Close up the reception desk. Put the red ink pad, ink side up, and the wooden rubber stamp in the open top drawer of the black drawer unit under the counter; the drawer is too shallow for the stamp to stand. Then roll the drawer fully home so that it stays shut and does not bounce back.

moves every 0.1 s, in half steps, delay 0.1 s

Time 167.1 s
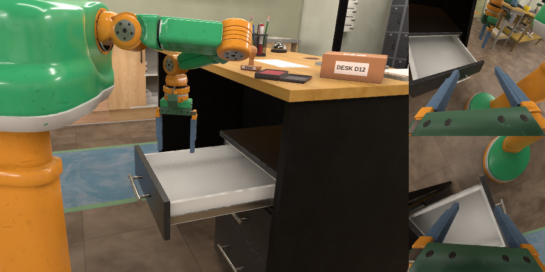C519 R480590468501600500401501512080e512513433 L409568498584542467482464409080e337549472

R499500498 L499500498
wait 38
R512482508498504499500
R529462517499506498500
R542444527497510497500
R551432531495512496500
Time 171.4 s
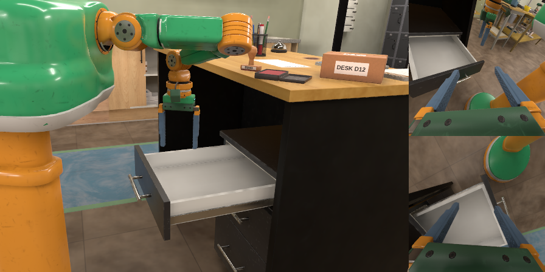C519 R483586470501600499401501514080e512508434 L409568498584542467482464409080e337549472

R555422534495514496500
R557420535495514496500
R558420536495514496500
R560422536495514496500
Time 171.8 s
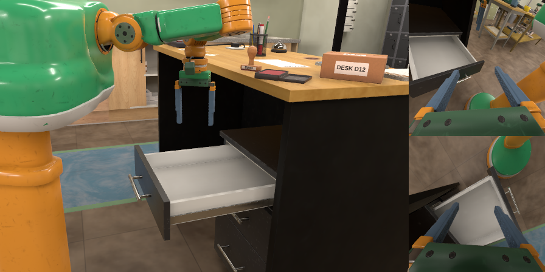C519 R495568479503600495403504525080e511499435 L409568498584542467482464409080e337549472

R562424537497514495500
R566426538502512492500
R571428541507512490500
R576432541510512488500
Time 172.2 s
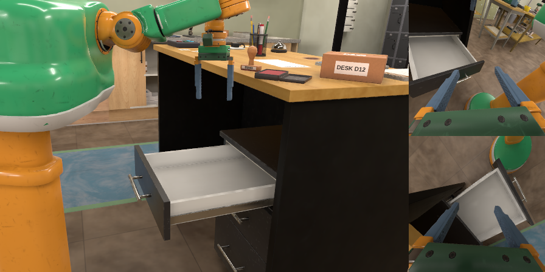C519 R509552487506600494406507534080e508489440 L409568498584542467482464409080e337549472

R580440542513510485500
R587444544518508482500
R592452543524506480500
R594458542529504477500
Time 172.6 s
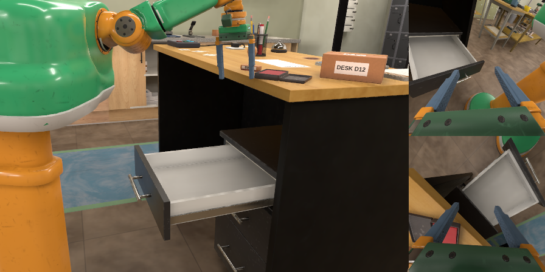C519 R526539497515599504409512541080e505485445 L409568498584542467482464409080e337549472

R593462539530502475500
R589464538528502477500
R574470532524502480500
R555478524520502483500
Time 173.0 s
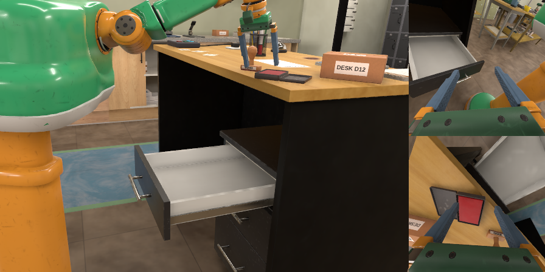C519 R544531506528593524412515545080e505486447 L409568498584542467482464409080e337549472

R532488511
R512494501504502495500
hold
hold
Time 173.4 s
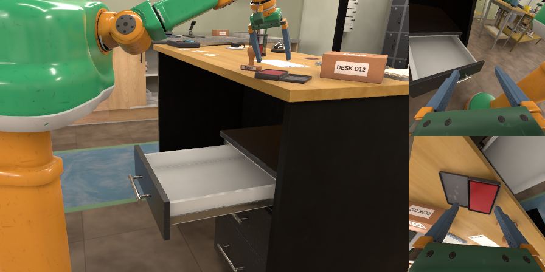C519 R550529509534589530413517546080e505486447 L409568498584542467482464409080e337549472

hold
hold
R497500497
R495500496
hold
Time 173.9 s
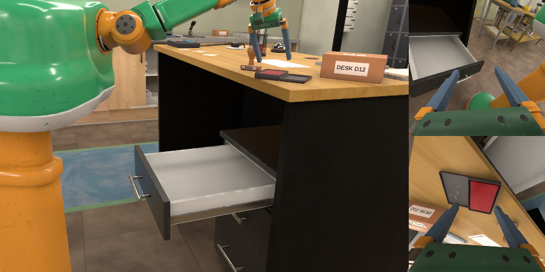C519 R550529509534589530413518547080e505486447 L409568498584542467482464409080e337549472

hold
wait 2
R496510507
R497524516
R499534518 L498500499
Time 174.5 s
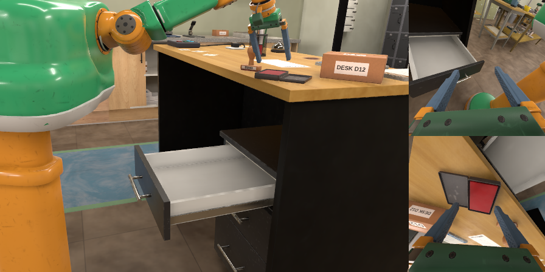C519 R550530509534589530413518547080e505486447 L409568498584542467482464409080e337549472

R497538516
R500532506502498501500
R505520497501498502500
R506512493507500510500
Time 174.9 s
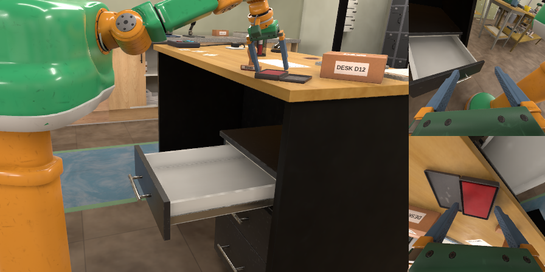C519 R551538513534589530413517546080e506489450 L409568498584542467482464409080e337549472

R502510494512500518500
R499510496511500520500
R499508498510500517500
R499504498505500510500
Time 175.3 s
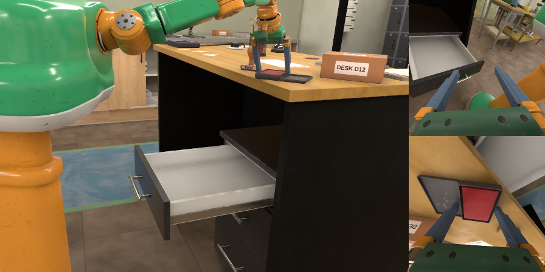C519 R552540512522591536412503547080e507493450 L409568498584542467482464409080e337549472

hold
hold
hold
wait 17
R498502499500500500495
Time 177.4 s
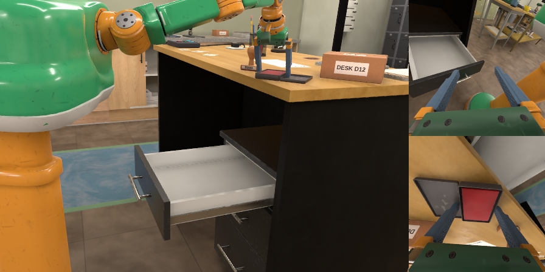C519 R552540512520591537412500547080e507493451 L409568498584542467482464409080e337549472

hold
hold
hold
R495496496500500500495
R491480495
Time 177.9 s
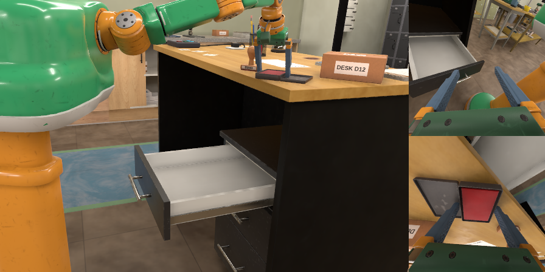C519 R552540512520591537412500547079e507493450 L409568498584542467482464409080e337549472

R485462494
R481456493500500500500
R483462493
R491478495
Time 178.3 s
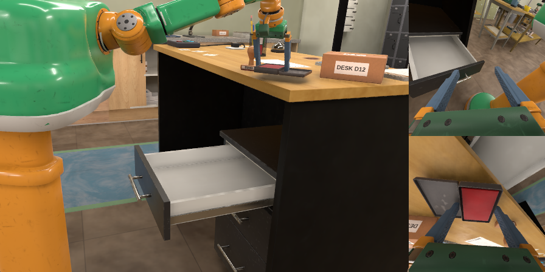C519 R549533511520591537412500547079e506490449 L409568498584542467482464409080e337549472

hold
hold
hold
hold
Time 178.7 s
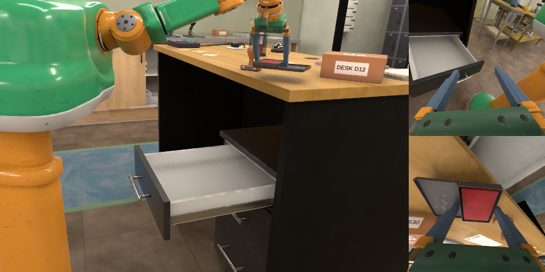C519 R549532511520591537412500547079e506489449 L409568498584542467482464409080e337549472

hold
hold
R497498497
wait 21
R471496492
R444494486498498499500
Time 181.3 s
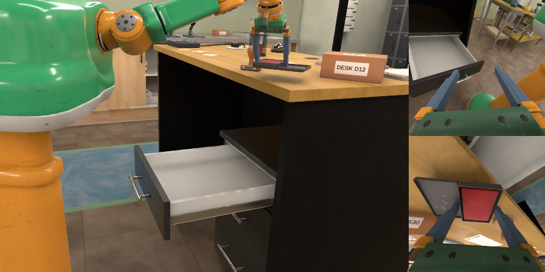C519 R549532511520591537412500547079e506489449 L409568498584542467482464409080e337549472

R418492481498496501500
R401494476497496503500
R391494473495496503500
R388494470495496503500
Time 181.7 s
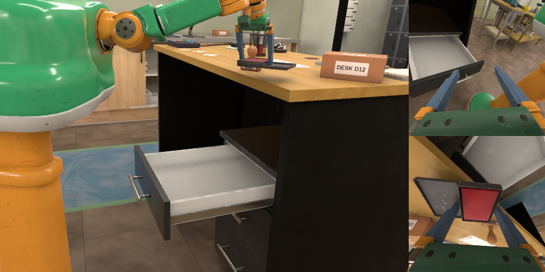C519 R531531507520591536411501546079e509491436 L409568498584542467482464409080e337549472

R388500470495494503500
R387510472495494503500
R396532476497494503500
R409556482499492504500
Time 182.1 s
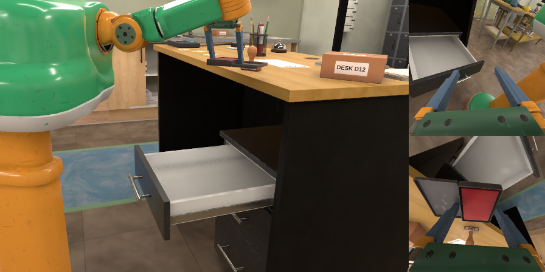C519 R511531502519592535410502544079e509492433 L409568498584542467482464409080e337549472

R434580491499492504500
R459596499501492502500
R480604505503492503500
R495606509506492502500
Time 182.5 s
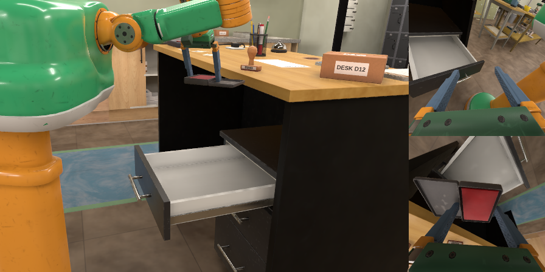C519 R497547500517592536408501539079e511498434 L409568498584542467482464409080e337549472

R505608512504492501500
R509608513504494499500e499580498 Le500500500
R511606512504496499500e490584497
R508606515504496499500
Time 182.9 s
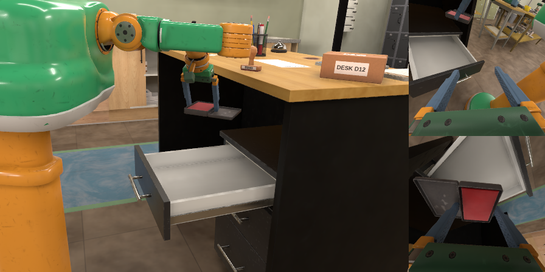C519 R498573504513591540406499534079e511520434 L409568498584542467482464409080e337548472

R508608515502496499500
R506608514502496499500
R502610515501496498500
R498608514
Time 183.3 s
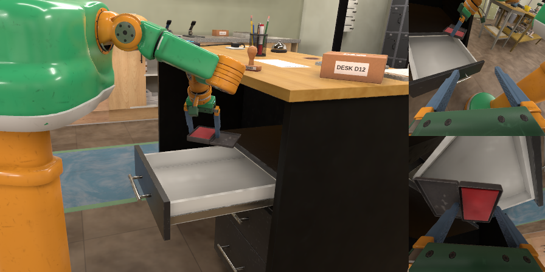C519 R501596508512590542405498531079e506537434 L409568498584542467482464409080e337548472

R494604515
R492600514497500497500
R490584512
R493562509
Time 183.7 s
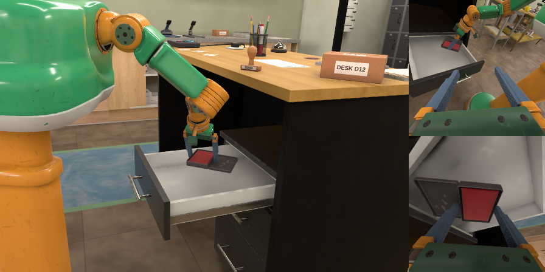C519 R500618512513590541405500530079e496549440 L409568498584542467482464409080e337548472

R498534501
R499512498
hold
hold
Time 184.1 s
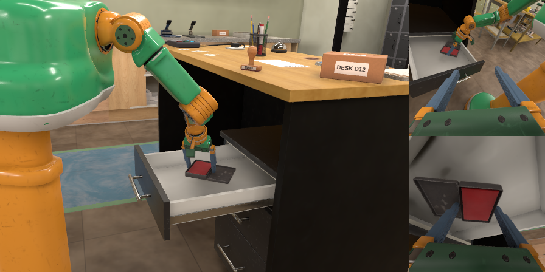C519 R499625513513590541405500530079e494551441 L409568498584542467482464409080e337548472

hold
hold
R501498498
hold
R501498498
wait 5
R500506500e501506504 L499506498e502508501
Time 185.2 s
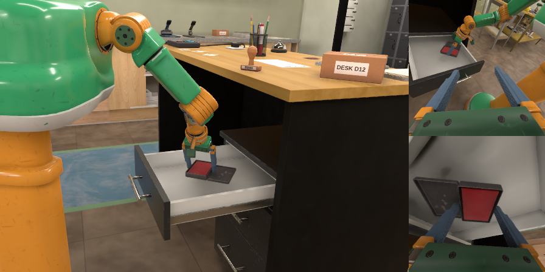C519 R500625513513590541405500530079e494551441 L409568498584542467482464409080e337548472

R500520500e501522504 L499522498e502524501
R499536498e499538502 L501538498e502538501
R499548498e495546503 L500550500e502544501
R498550499500500500500e494546505 L498550499e502544501
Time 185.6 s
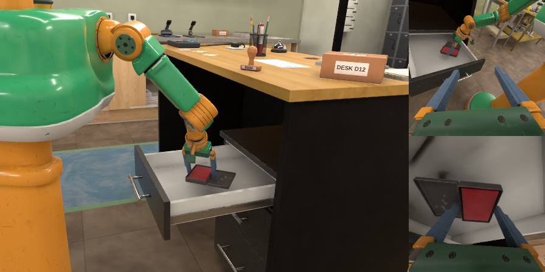C519 R500632512513590541405500530079e494557442 L409575498584542467482464409080e337555472

R498546499e496544505 L499546498e500542500
R499540498e499542502 L499542498e500542500
R501536498e502540501 L499538498e499542502
R501528498e506538500 L499530498e499540504
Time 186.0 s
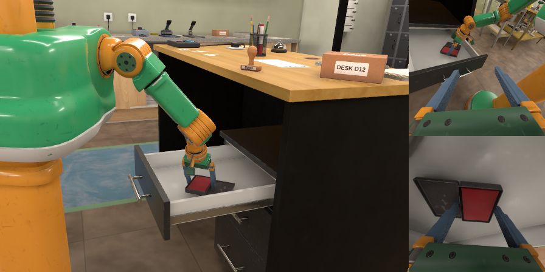C519 R500640513513591540405500530079e493564442 L409584498584542467482464409080e337562472

Re504524499 Le499524504
hold
hold
hold
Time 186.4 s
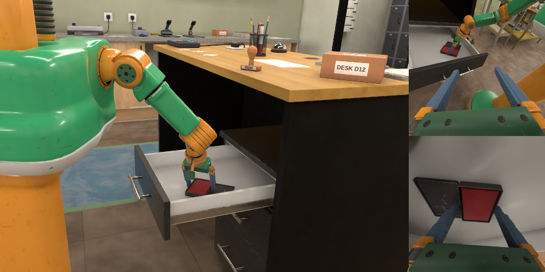C519 R500643513513590541405500530079e494569441 L409586498584542467482464409080e337567472

hold
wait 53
R500504500499500502510
hold
R499504498
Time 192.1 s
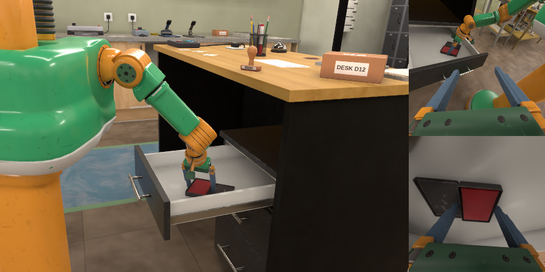C519 R500643513513590541405500530080e494569442 L409586498584542467482464409080e337567472

R499504498500500500500
hold
hold
hold
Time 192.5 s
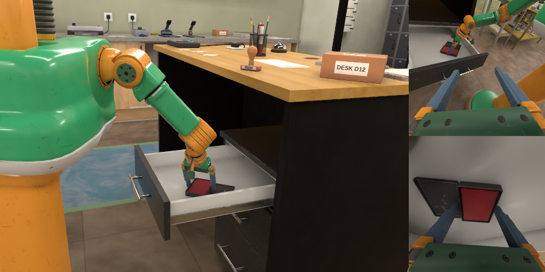C519 R500643513514590540405501530080e494569442 L409586498584542467482464409080e337567472

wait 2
R499494498
R499480498
R501450498
R501422498
R501402496
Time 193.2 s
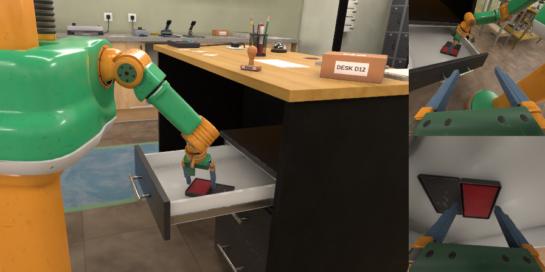C519 R500638513513591540405500530080e496567440 L409586498584542467482464409080e337567472

R499392496500500500495
R502388501
R505390506502502499500
R509388513504502499495
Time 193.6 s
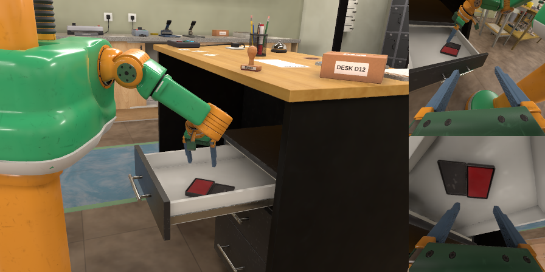C519 R500613513513590541405500531075e505556439 L409586498584542467482464409080e337567472

R510388517504502499500
R511388520507502498495
R512388522509502496500
R514386523512502495495
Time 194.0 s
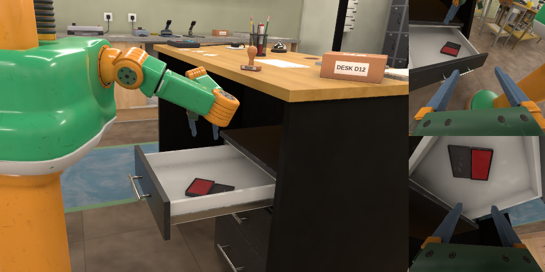C519 R502589516515588544405500532065e508549444 L409586498584542467482464409080e337567472

R516388523512502495500
R516388525514502494500
R518386526519502493500
R519386526521502492500e502456530
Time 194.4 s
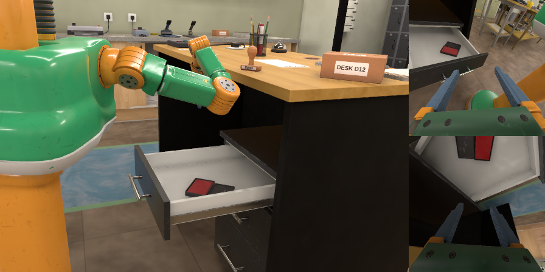C519 R505565521519583552406500534060e508544452 L409586498584542467482464409080e337567472

R521388527522504490500e500454529
R529388529522506490500e495456532
R539390532522506490500e494456529
R550398535522510490500
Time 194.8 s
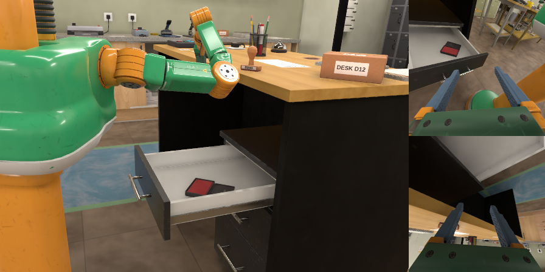C519 R511542527525574562407501537060e507534458 L409586498584542467482464409080e337567472

R562406537519514491500
R572422539517516492500
R580434542517516492500
R571446535515516492500
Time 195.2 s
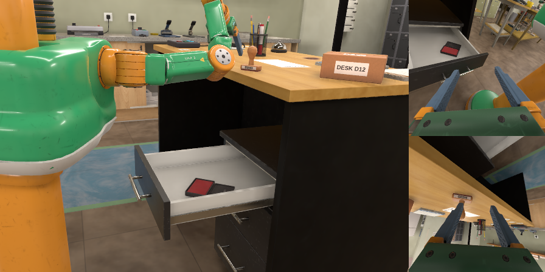C519 R524525535535565568411500545060e503525465 L409586498584542467482464409080e337567472

R554460524510512493500
R530476511507508496500
R512488503505504497500
hold
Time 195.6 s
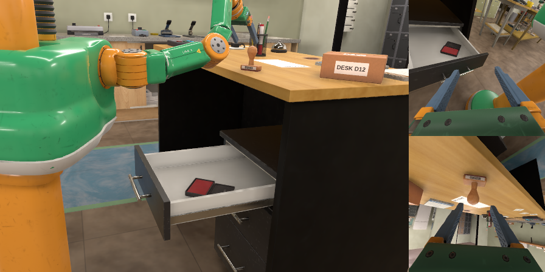C519 R534518540541560569414499551060e501521468 L409586498584542467482464409080e337567472

hold
hold
hold
R497500497
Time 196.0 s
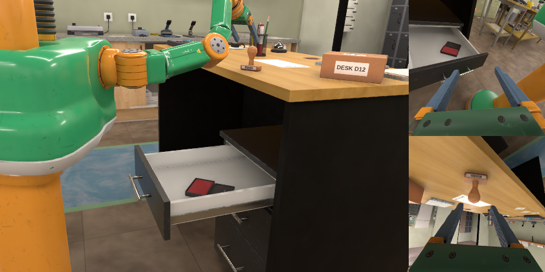C519 R534518540541559569414500552060e501521468 L409586498584542467482464409080e337567472

hold
R496498499
hold
hold
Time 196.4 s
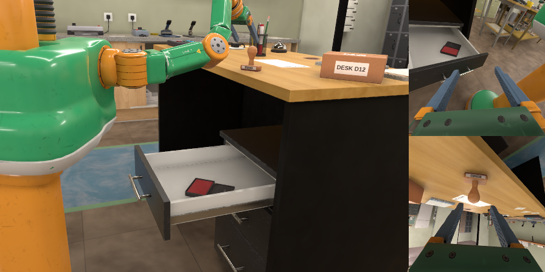C519 R534518540541559569414500552060e501521468 L409586498584542467482464409080e337567472

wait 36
R506510502
R513520506
R519530512500502500500
R522534517
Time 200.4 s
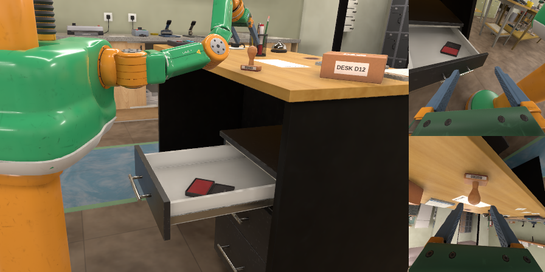C519 R535520541541559569414500552060e501522468 L409586498584542467482464409080e337567472

R520530518
R515524519
R510516515
R505510510
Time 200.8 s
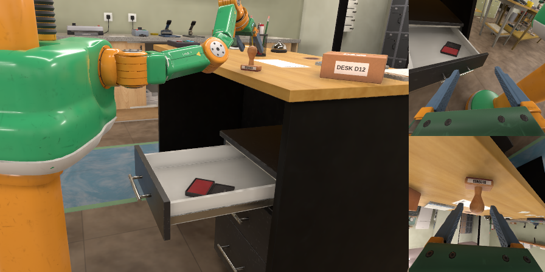C519 R540527546542560568415500552060e500524469 L409586498584542467482464409080e337567472

R501504504
hold
hold
R499498498500500500495
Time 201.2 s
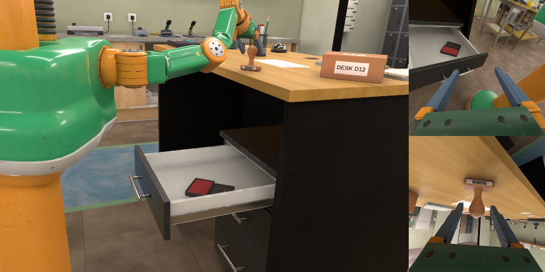C519 R541528547542560568415500552060e500524470 L409586498584542467482464409080e337567472

hold
R499498498500500500495
hold
R497500497501500498495
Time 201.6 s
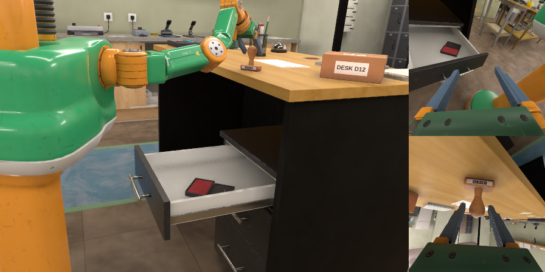C519 R541528547542560568415500552050e500524470 L409586498584542467482464409080e337567472

hold
R499498498500500500495
hold
R497498497500500500495
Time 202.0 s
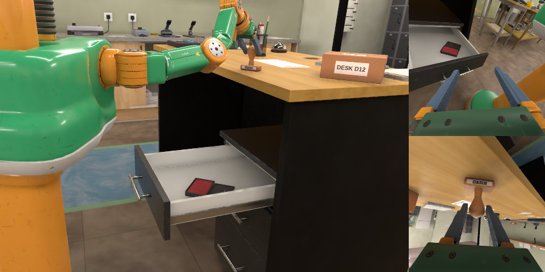C519 R541528547542560568415500552040e500524470 L409586498584542467482464409080e337567472

R497500497
R499500498500500500495
hold
R498496499
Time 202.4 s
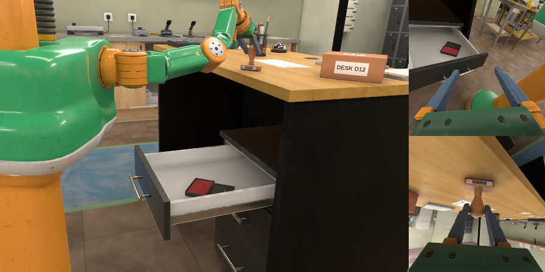C519 R541528547542560568415500552034e500524470 L409586498584542467482464409080e337567472

R497482497
R492466491500500500495
R485458479
R479460471
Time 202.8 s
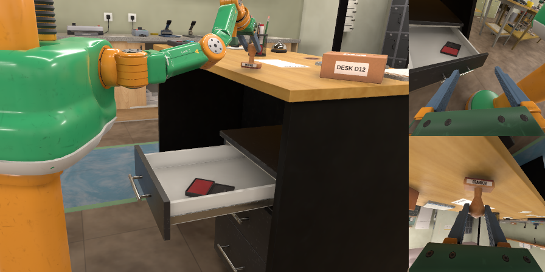C519 R541524546542560568415500552033e499520470 L409586498584542467482464409080e337567472

R485474479502500499505
R492490491
R496500499500500500500
hold
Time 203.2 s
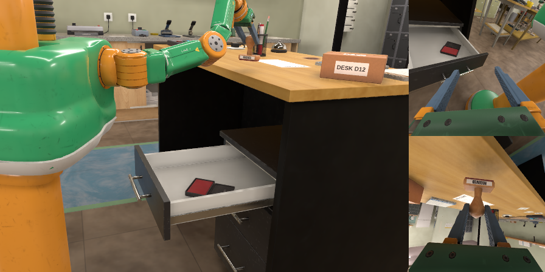C519 R538519543542559569415500553033e499520469 L409586498584542467482464409080e337567472

hold
hold
hold
hold
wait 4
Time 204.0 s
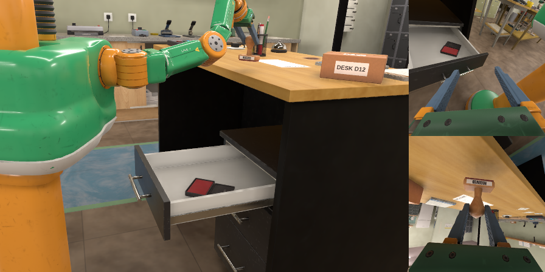C519 R538519543542559568415500553033e499520469 L409586498584542467482464409080e337567472

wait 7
R473502492500496506500
R444506486500490515500
R417510478498486522500
R400516473497482526500
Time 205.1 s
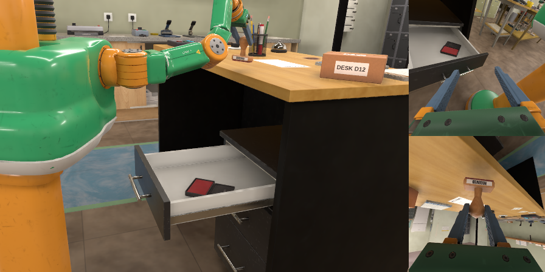C519 R528520541533562571412493548033e501523468 L409586498584542467482464409080e337567472

R396536472493484525500
R401560474487486523500e509534492
R417580476482490520500e511530482
R430596476477492514500e515528475
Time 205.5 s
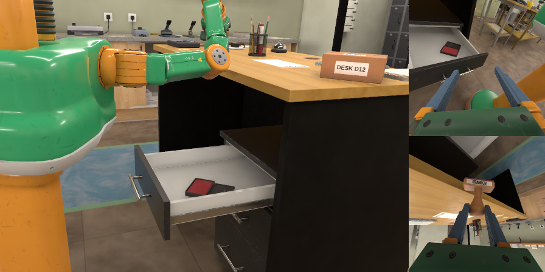C519 R508531536517571568410482541033e503530466 L409586498584542467482464409080e337567472

R440604477474494509500e512524479
R448606479475496507500e502530492
R456608479474498505500e496538499
R460610480474500503500e493536502
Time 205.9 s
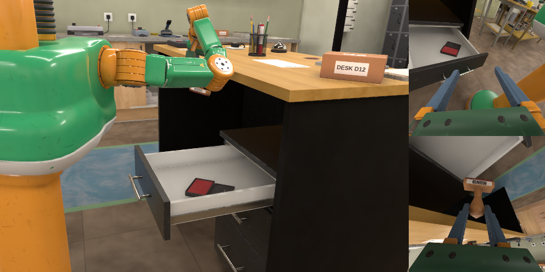C519 R498551533512581557410484541033e504534463 L409586498584542467482464409080e337567472

R462610481475500501500
R464608481475500501500
R464608481477498502500
R466606482479500502500
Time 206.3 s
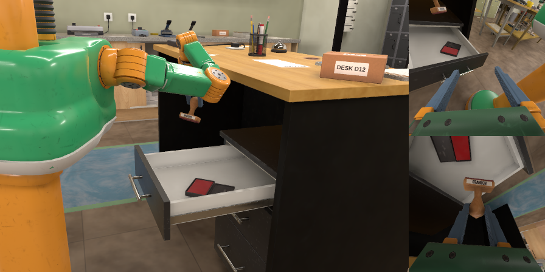C519 R490578529511591540410493543033e502544464 L409586498584542467482464409080e337567472

R466606482480500503500
R468606482483500501500
R469606485485498502500
R471606485487500502500
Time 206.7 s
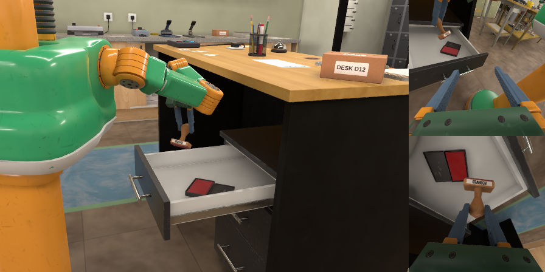C519 R483601526510596527410498544033e497553464 L409586498584542467482464409080e337567472

R471606483489500501500
R473604484491500502500
R479596488493500502500
R483584493
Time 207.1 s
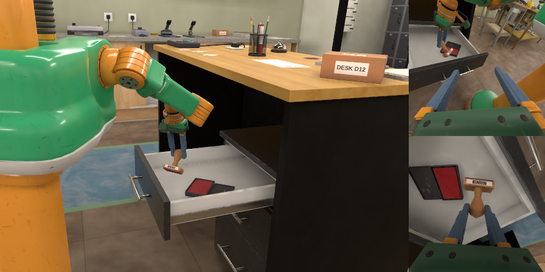C519 R478623523509598519410500544033e491561465 L409586498584542467482464409080e337567472

R495564503499498502500
R504548514
R509538519500500500500
R510534522
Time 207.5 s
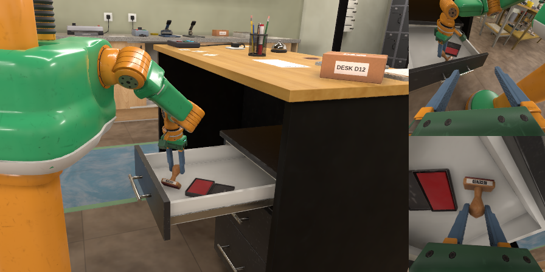C519 R478635525508598518410500543034e485564467 L409586498584542467482464409080e337567472

R510534517
R505532512
R502526507 L501500498
R503518503
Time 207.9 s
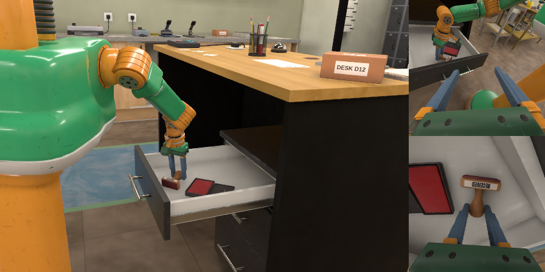C519 R479642528509598518410500543033e480565470 L409586498584542467482464409080e337567472

R502510501
hold
hold
hold
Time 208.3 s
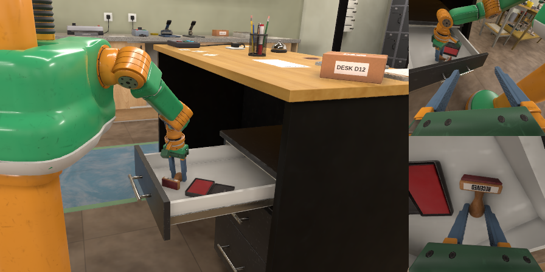C519 R479643528509598519410500543033e479565471 L409586498584542467482464409080e337567472

hold
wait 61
R501504496500500500518
hold
R501502498
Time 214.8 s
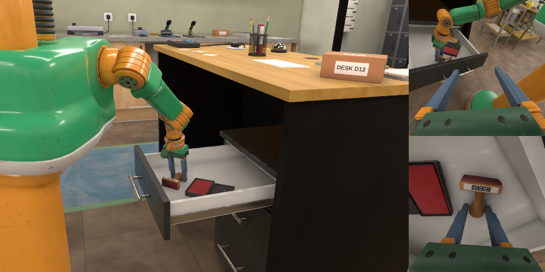C519 R479644528509598519410500543048e479565471 L409586498584542467482464409080e337567472

hold
R499488498
R499466496
R499438496
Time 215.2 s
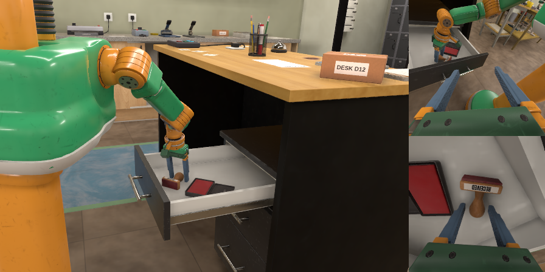C519 R479642528509598519410500543051e479565470 L409586498584542467482464409080e337567472

R500412494
R492404485500500500495
R475412466502500501500
R455434446502498499495
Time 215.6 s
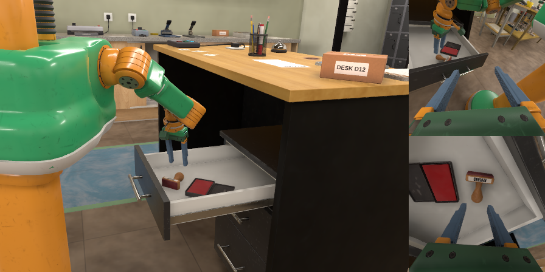C519 R477622525509598520410500543046e490561466 L409586498584542467482463409080e337567472

R438466426504498499500
R429492415504496499495e511514468
R425502412504496499500
R425500412504498499495
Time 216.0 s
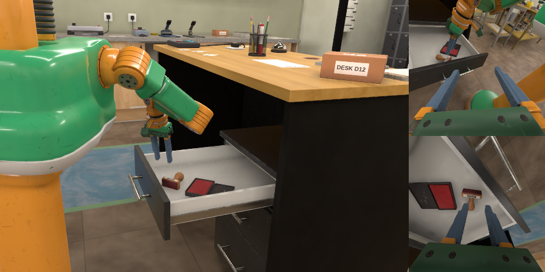C519 R462618508510596525409499541037e492564459 L409586498584542467482464409080e337567472

R428496411507498498500
R439504416510498495495
R458528430510498493500
R480548453510500493495
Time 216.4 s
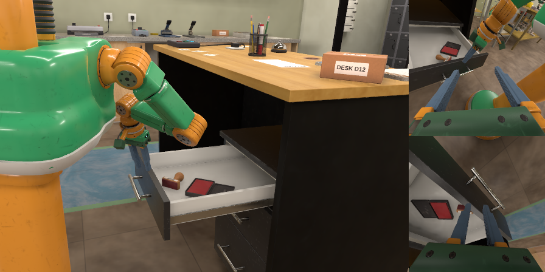C519 R450620492514594532408500539027e488571453 L409586498584542467482464409080e337567472

R507554483
R530546504501500498495
R549526518
R566508523503500497495
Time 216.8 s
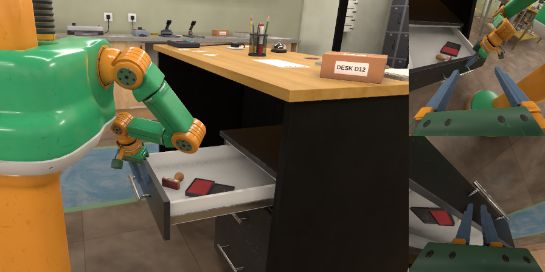C519 R455629491516592535408502539017e490571449 L409586498584542467482464409080e337567472

R588502534507502491500
R600500537508502488497
R605500541508502488500e539458495
R603500540508504486497e532460497
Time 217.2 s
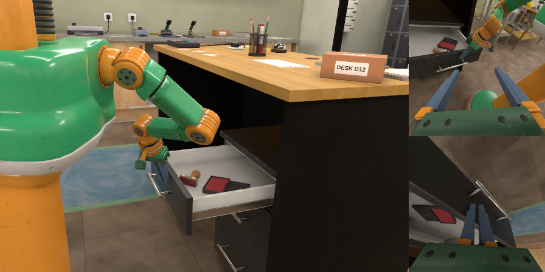C519 R475629499522589539409506540007e500563446 L409586498584542467482464409080e337567472

R602498538508504486500
R602498538508502486500
R603498538509502484500
R602500538509504484500
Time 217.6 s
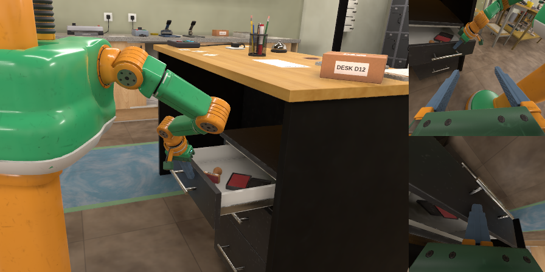C519 R496629508531584543410512542000e504557445 L409586498584542467482464409080e337567472

R602500538508504486500
R600498537508504486500
R600498537508504486500
R594498535508502486500
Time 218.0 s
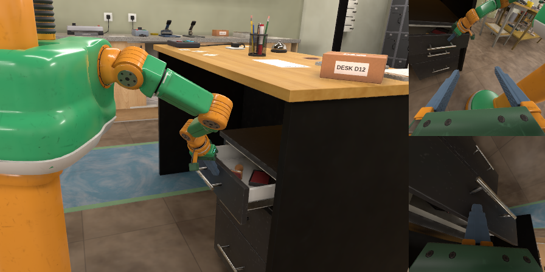C519 R518629516540579547412517545000e504555446 L409586498584542467482464409080e337567472

R584498533505502489500
R573500527
R562500524
R550500521
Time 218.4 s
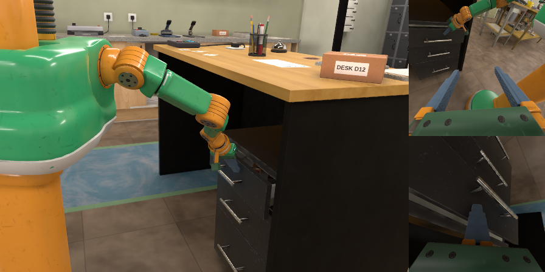C519 R534629523544576549414520546000e502556451 L409586498584542467482464409080e337567472

R537500517
R526500512
R517500507
R511500505
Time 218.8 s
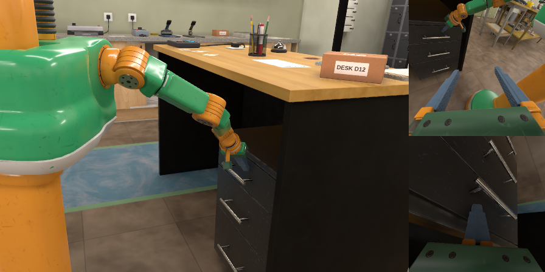C519 R541629525544575549414520546000e500556456 L409586498584542467482464409080e337567472

hold
hold
hold
R505500504
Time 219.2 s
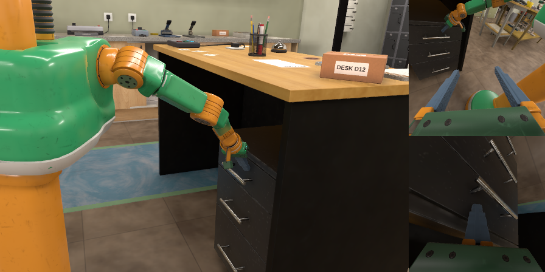C519 R541629525544576548414520547000e500557456 L409586498584542467482464409080e337567472

hold
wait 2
R492500498
R476498491502500499540
R450490479499498502540
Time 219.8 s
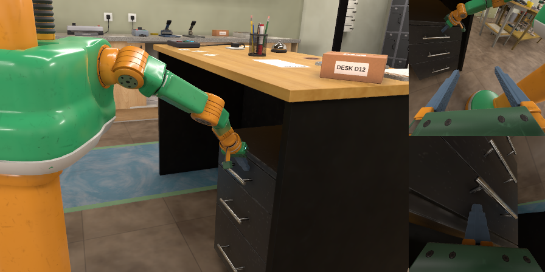C519 R540629525544576548414520547000e500557456 L409586498584542467482463409080e337567472

R430474469496498505540e529474463
R421462465493498510540
R418458466492498514540
R429462471492496514500
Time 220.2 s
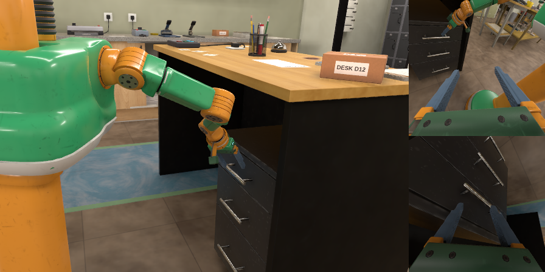C519 R524622519539580546412516545080e507550447 L409586498584542467482464409080e337568472

R448472479492496512500
R470484487
R487494494
hold
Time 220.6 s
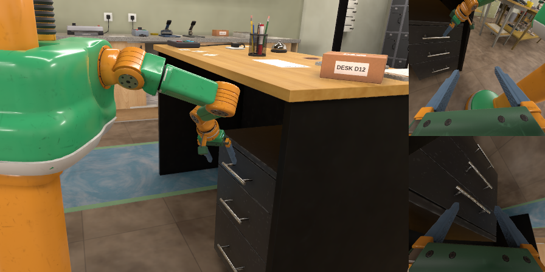C519 R517618516534583544411513543080e508547445 L409586498584542467482464409080e337568472

R499500498
hold
hold
hold
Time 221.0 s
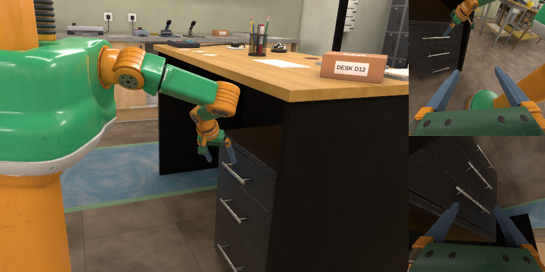C519 R517618516533583544411513543080e508547445 L409586498584542467482464409080e337568472

hold
hold
hold
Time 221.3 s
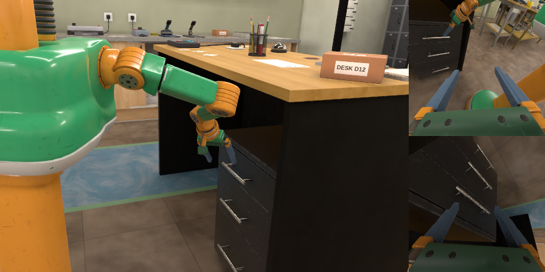C519 R517618516533583544411513543080e508547445 L409586498584542467482464409080e337568472

hold
hold
hold
hold
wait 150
done
